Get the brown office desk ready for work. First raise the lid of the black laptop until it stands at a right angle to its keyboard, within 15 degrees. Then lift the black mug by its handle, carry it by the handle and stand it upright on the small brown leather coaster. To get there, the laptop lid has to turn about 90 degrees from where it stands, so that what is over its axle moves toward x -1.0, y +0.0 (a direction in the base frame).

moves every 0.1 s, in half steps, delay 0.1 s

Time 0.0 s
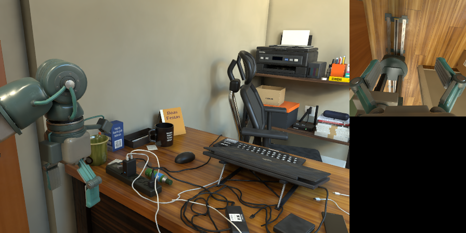C517 R455579378500600502586501449096e437533363

hold
R500496500
R500486500e500486500
R500470500e500470500
R500454500e500454500
R500438500e502438501
R500432500e502432501
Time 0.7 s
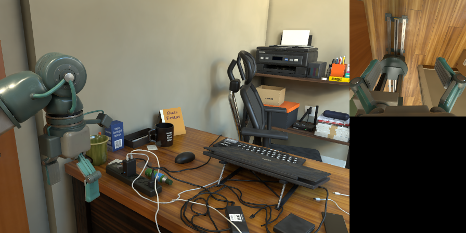C517 R455574378500600502586501449096e437527363

R500432500e500432500
R500438500e500438500
R500442500e500442500
R500442500e500442500
R500440500e500440500
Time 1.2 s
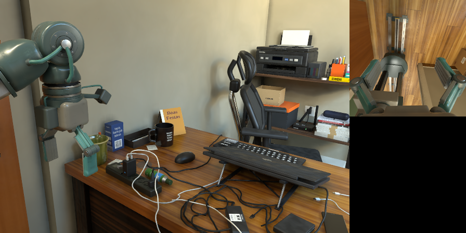C517 R455561378499600502586502449096e437514363

R500438500e500438500
R500438500e500438500
R500442500e500442500
R500450500e501448498
R500464500e501462498
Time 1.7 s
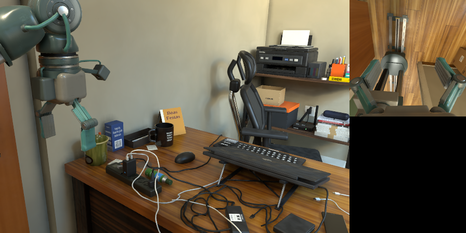C517 R455550378500600502586501449096e437504363

hold
hold
hold
R500498500
hold
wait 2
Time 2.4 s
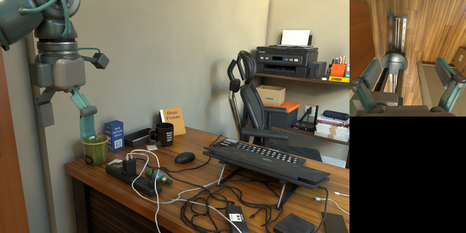C517 R455546378500600502586501449096e437500363

B503500500
B509500500
B518500500
B527500500
B535500500
B543500500
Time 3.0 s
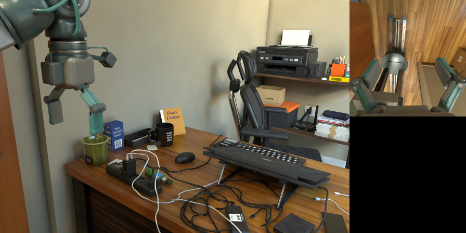C517 R459546383500600502586501449096e442500368

B550500500
B556500500
B561500500
B565500500
B568500500
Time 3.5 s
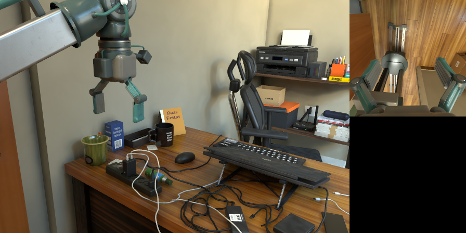C517 R477546404500600502586501449096e459500389

B571500500
B572500500
B572500500
B572500500
B570499500
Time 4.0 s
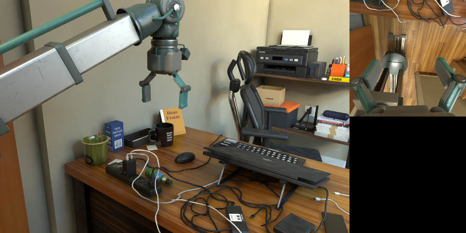C517 R500546433500600502586501449096e482499418

B567499500
B563500500
B558501500
B552500500
B545499500
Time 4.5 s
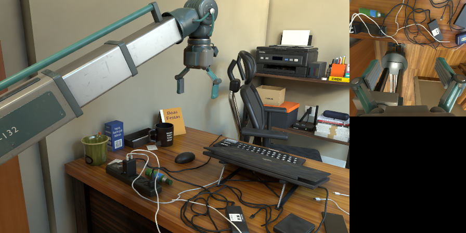C517 R524546462499600502586502449096e508499449

B538500500
B530501500
B522500501
B513499501
B505500500
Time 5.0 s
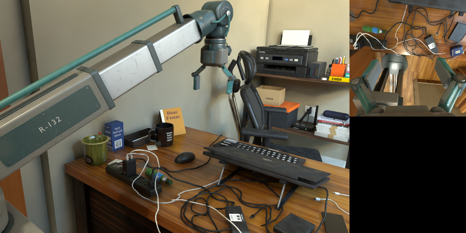C517 R534546474499600502586501449096e517499459

hold
hold
hold
hold
hold
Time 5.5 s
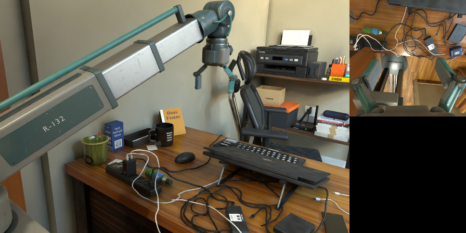C517 R535546475499600502586502449096e517499460

hold
R502504515496486499500
R504510532493472496495
R509516554487454495500
R511520567483442493491
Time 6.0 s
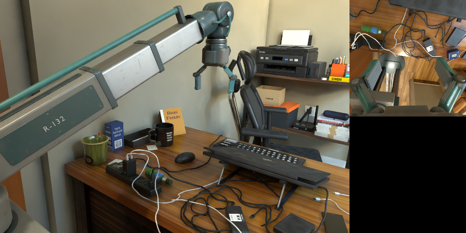C517 R536547477500600500590500456095e517500462

R512522580479432492500
R514526588477426494497
R515530593474422495500
R516532595472420497496
R516532595469418498500
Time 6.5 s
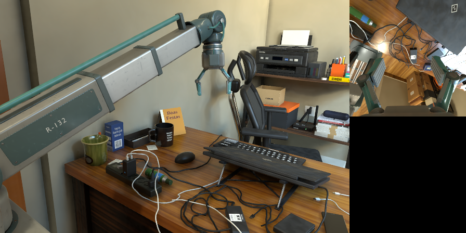C517 R538551494508599487600493503083e517504483

R516534595469418500496
R516536595467420502500
R519538594466420503496
R519538592464422505500
R519540592463422507496
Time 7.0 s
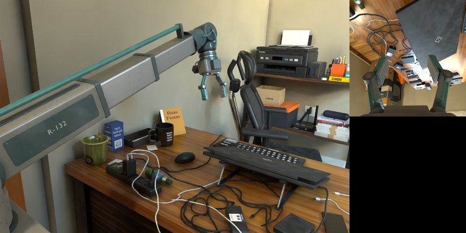C517 R542559512519594472583500556072e516511507

R519542592461424508500
R520546590458424510496
R522548590455426513500
R523552587453428514496
R523554585450430516500
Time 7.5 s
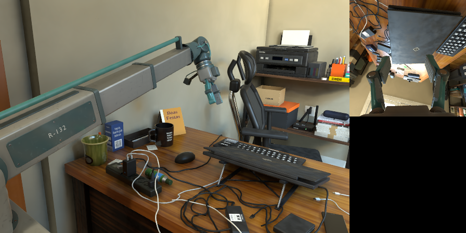C517 R546568532532585458539529588061e514525536

R524556583450430516496
R524560581448432517500
R525562577447434519497
R526568573444438523500
R528570567442440524496
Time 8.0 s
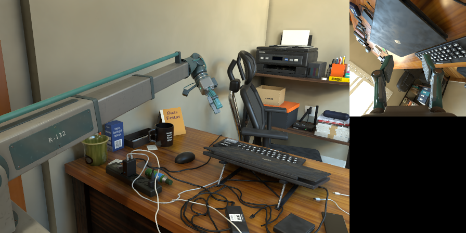C517 R550579546544574448498558581054e513538553

R527576561440442525500
R529580555440444525496
R529584547437448527500
R532586537437452527500
R530586529444460525500
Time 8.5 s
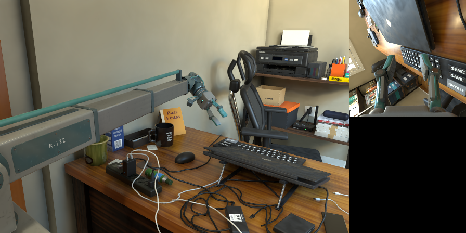C517 R556594558554558439460581543046e513559569

R526584519455470521500
R522578510469482515500
R520566503483492510500
R515546500
R508524500498500501500
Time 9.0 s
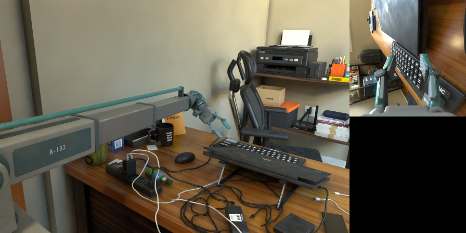C517 R561610561558549435446583514046e515579576

hold
hold
hold
R509512490
R520524478
R529534470
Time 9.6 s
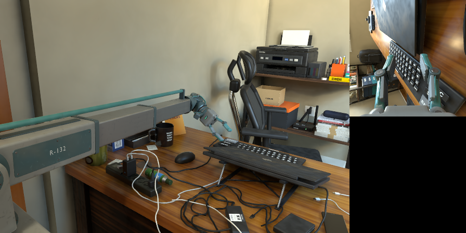C517 R562612561558548434446583513046e517583576

R531536467
R527530470
R523522475
R520516480
R517512482
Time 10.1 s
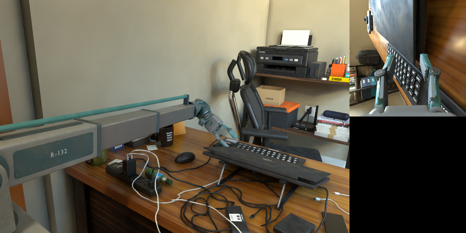C517 R567618555558548434446583513046e521588571

R514506485
R511500490
R507492496502500499500
R507486498503500497500
R504474499508500492500
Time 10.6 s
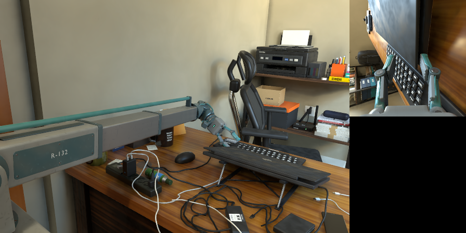C517 R570619552558549435446583514046e524588568

R504460501514500487500
R503438503522500481497
R502420501526500474500
R499410498528500466500
R496402493527500462500
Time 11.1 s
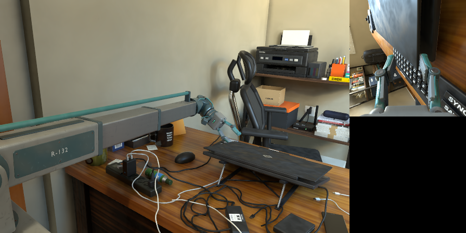C517 R571611553562550440453585522045e522581566

R492402490525502459500
R490402485526502457500
R485404479524504457500
R479408476524504457500
R477408471522506456500
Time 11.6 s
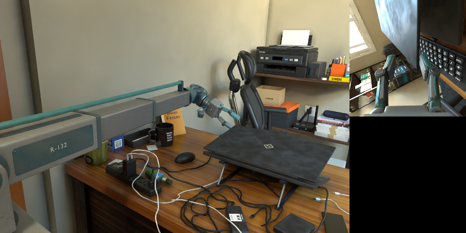C517 R569593552574542448476589539046e514569560

R474410466524508457500
R470414463524508457500
R468416458526508457500
R463418451527508460500
R460420446531508463500
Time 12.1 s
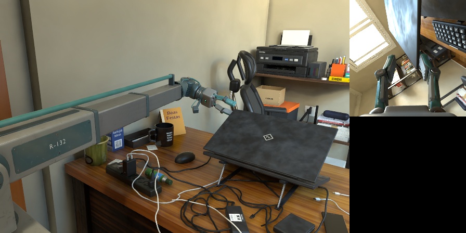C517 R564577546582528451503584554045e504561552

R458424441532506463500
R454430438536504466500
R451434435536504466500
R449440433538502467500
R446446430538502467500
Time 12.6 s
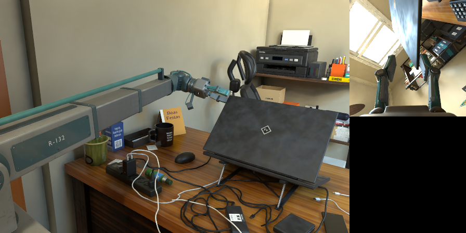C517 R555562536587519454523567571045e494553540

R445450426537502468500
R441456425537502468500
R443464425537502470500
R446472430532502471500
R454480440529502477500
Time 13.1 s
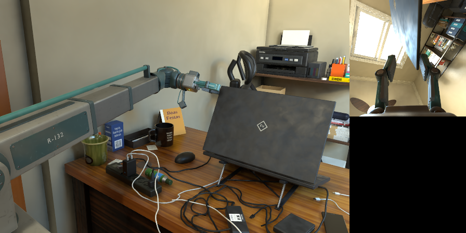C517 R545553523590512458535540585045e482549525

R466488464519502482500
R473492491
R464488519505496497500
R451482539502492501500
R455482536501490502500
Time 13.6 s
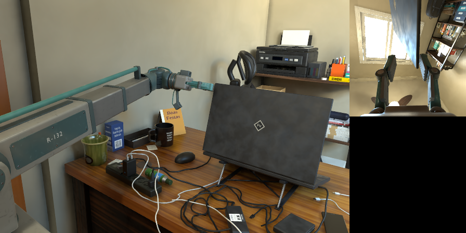C517 R538550517591507459538525589044e475549518

hold
hold
hold
hold
R479508501484492512500
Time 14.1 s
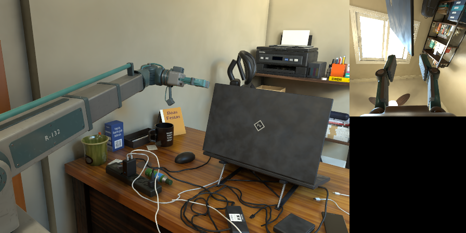C517 R532548521592509463534525591044e469546520

R456514501467484524497
R429522502447474536500
R415528500433466542495
R406534502426460545500
R404536502422454546497
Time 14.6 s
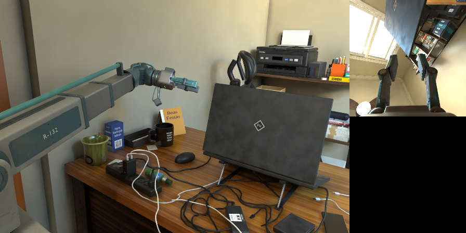C517 R519552521595519474510559580039e457545513

R402538501420450543500
R402540501419448539500
R404544502419444534500
R404546502420442531495
R406548502419440526500
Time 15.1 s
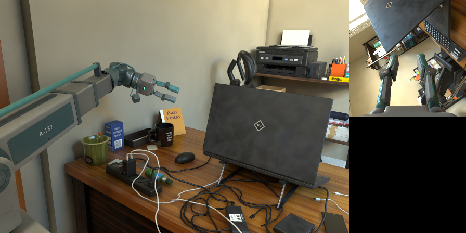C517 R500560522594535493469589533031e440545502

R408550503419438524497
R410554503420436520500
R413556502421434518500
R415560500424432515500
R418562503424430513496
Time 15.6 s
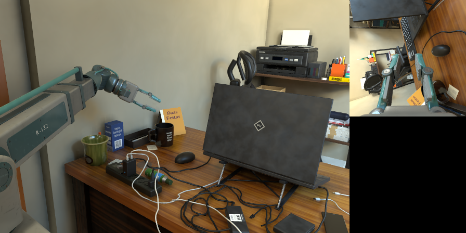C517 R482571522587548511457584467028e428547492

R421566502425430511500
R425570503425428509497
R427574502426426507500
R433578503428426506500
R437584502429424504500
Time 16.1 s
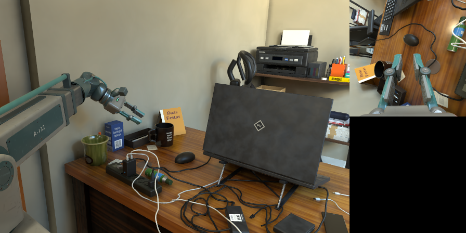C517 R469583522577561521479555419021e422551486

R443588504429424502495
R452590502434424501500
R460592502437428502500
R470586503450442503500
R479576503462460502500
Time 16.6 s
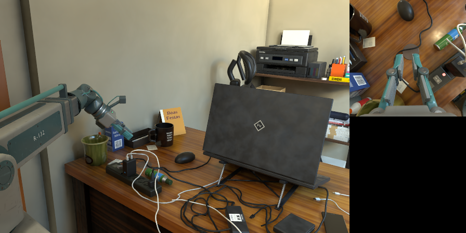C517 R458601523564573526525512404016e419560483

R487552501477478502500
hold
hold
R498504499
hold
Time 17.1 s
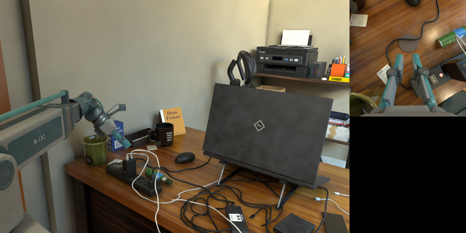C517 R456609523559577524538500408016e419566484

hold
R500500500
R504502501
R517518507499500504500
R532538513498500508500
R551560520497500512500
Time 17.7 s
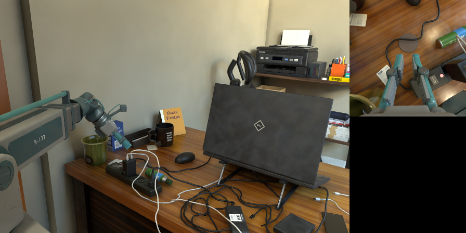C517 R457611523559577524538500408016e420566485

R562572525495500511500
R564576523495500511500
R556574521495500511500
R542562515
R527552509
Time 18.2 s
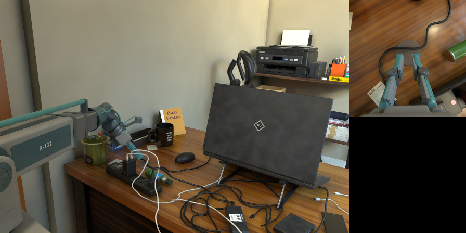C517 R469626528552583521538500408016e434577492

R513538505
R504526501
R495514497
R486506490
R479504486
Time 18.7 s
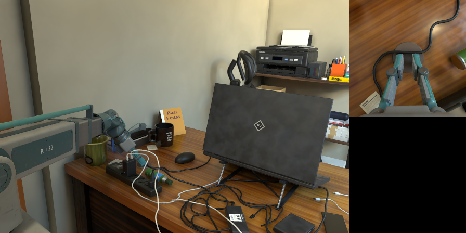C517 R471631529552583521538500408016e435581493

R473504485
R472504482
R470504482
R470504482
R472504482
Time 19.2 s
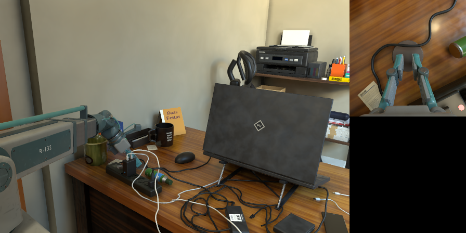C517 R465631525552583522538500408016e430581489

R478504488
hold
hold
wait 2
R495504497
R491504496
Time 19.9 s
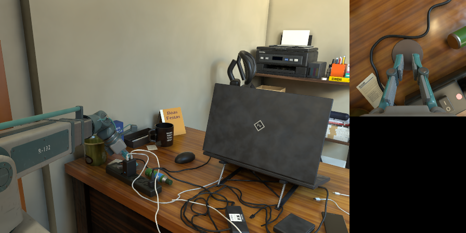C517 R463631524552583521538500408016e428581487

R489504493
R487504493
hold
hold
hold
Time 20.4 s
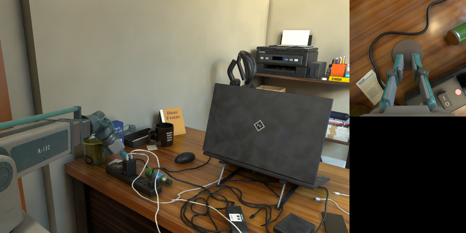C517 R461631523552583521538500408016e426581486

hold
R499478504504500501500
R501450511508500500503
R505416528513500497500
R509396546516500496507
R511390567
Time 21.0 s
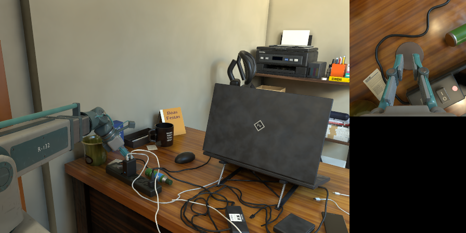C517 R461625524552582524538503408019e426576486

R515392585509502496505
R518400598
R519410608503502497506
R519420615501502498500
R520430621498502499505
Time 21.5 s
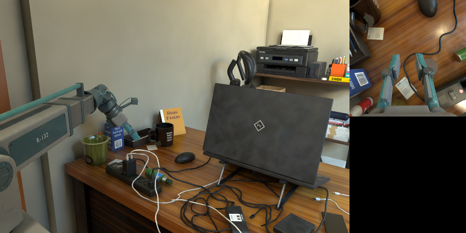C517 R464604540554579529537508408033e428560499

R520440627496502501500
R522450630494502500505
R521466632491502502500
R522480630489502501500
R519494615489502501500
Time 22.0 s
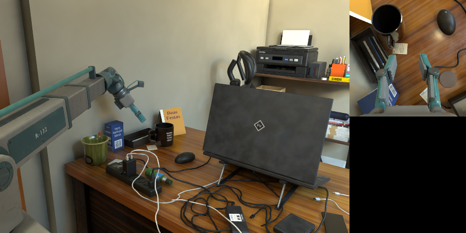C517 R468592565554580525536505407043e432550526

R516504595
R511508561496500501500
R506506533498500501503
R501502513498500499503
R499500502500500500503
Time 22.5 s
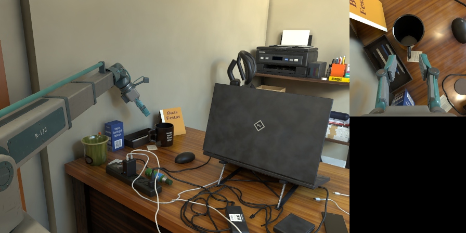C517 R470592582554582520535500406043e436548546

R500500500
hold
hold
hold
R506530502499500502496
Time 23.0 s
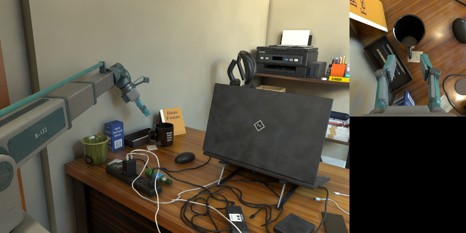C517 R471592583554582520535500406046e436548547

R514560502499502504492
R522590502
R526602503497502505500
R524594502
R520582503499500504496
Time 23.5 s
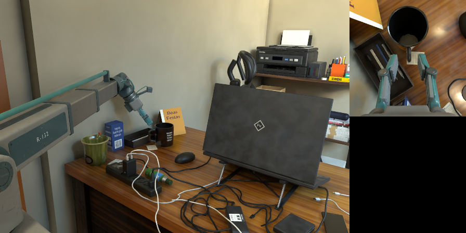C517 R474606583552583519534500406038e439558548

R516566502
R512554503
R506536502
hold
hold
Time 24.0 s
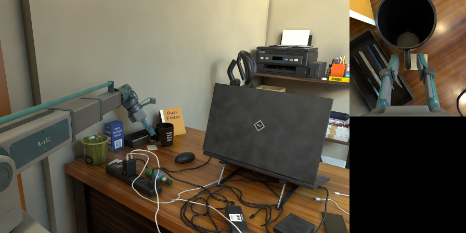C517 R477618584551584519534500406034e442569549

R500502500500500500466
hold
hold
hold
hold
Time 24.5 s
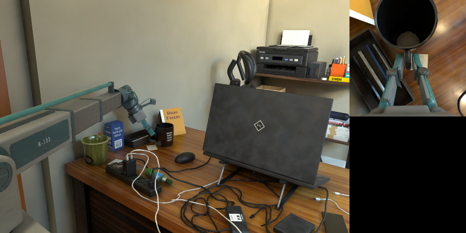C517 R477618584551584519534500406011e442570549

hold
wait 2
R500484500
R501468498
R496450491
R492442481
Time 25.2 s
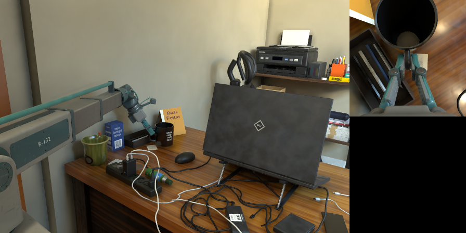C517 R477617584550584518534500406010e442568549

R487446472
R484456465
R487470472
hold
hold
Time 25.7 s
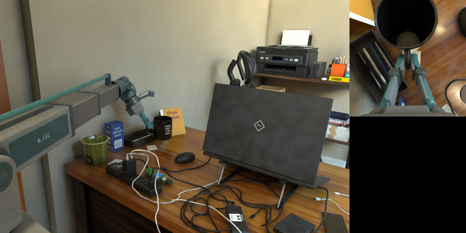C517 R474607578550584519534500406010e440560543

hold
hold
R486496474501508496500
R471498447501518496500
R455498414501526498500
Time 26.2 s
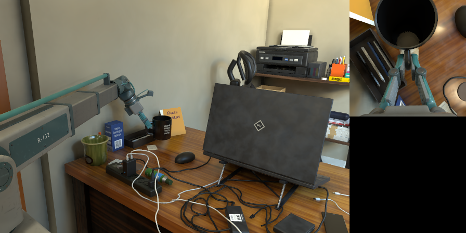C517 R473607577551584518532500405010e440560543

R443498394501532498500
R436498380501536498500
R432498374501538498500
R432498373500538500500
R432498373500538500500
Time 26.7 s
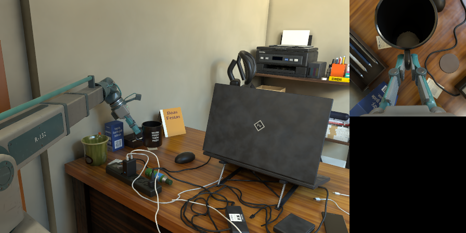C517 R462607555554584506510500401010e428560529

R433500377500538500500
R436504382501536498500
R447518401499530498500
R460532425499522498500
R475542454498514499500
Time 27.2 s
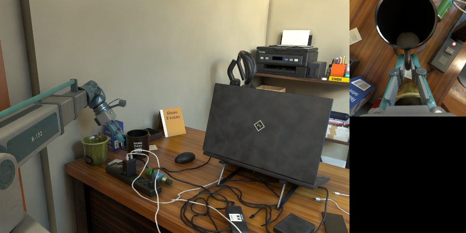C517 R450608532554584493486501401010e417561512

R487544478
R496538493
R498530499
R500520500
hold
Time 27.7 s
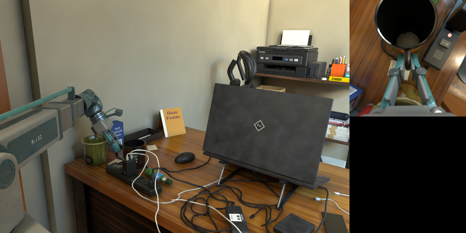C517 R447616528553584490482500402010e415568509

hold
hold
R500500500500500500516
hold
hold
hold
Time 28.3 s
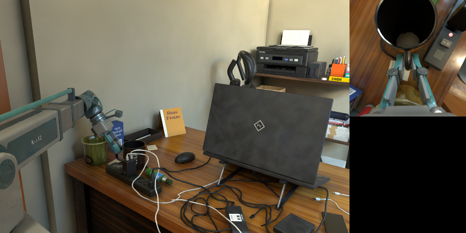C517 R448617528554584490482500402019e415569509

R500498500
R498478499
R498454499500500500503
R496426501
R494408500500500500528
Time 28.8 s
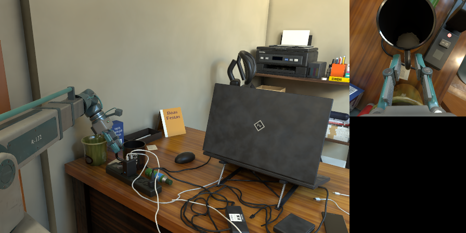C517 R447614528554584490482500402026e415567509

R487390503
R482378504500500500540
R478370505500500500531
R476368504500500500533
R478380505
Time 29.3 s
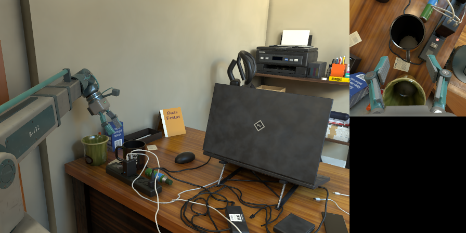C517 R445593528553584490482500402076e413548509

R481400503
R487436503
R494466500
hold
hold
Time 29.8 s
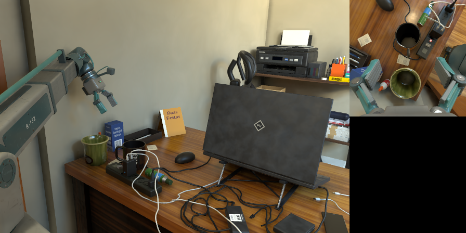C517 R441575529553584490482500402096e410533510

hold
hold
hold
hold
hold
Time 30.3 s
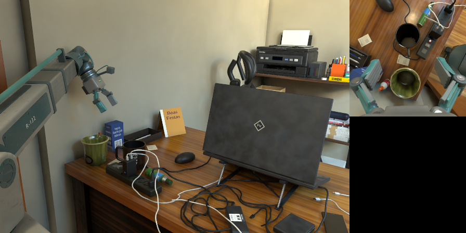C517 R441575529553584490482500402096e410533510

hold
hold
hold
hold
hold
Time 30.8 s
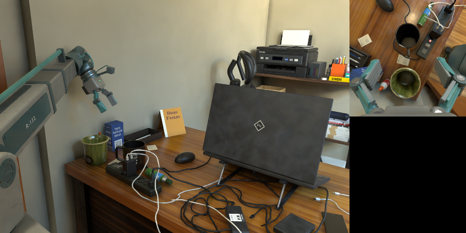C517 R441575529553584490482500402096e410533510

done
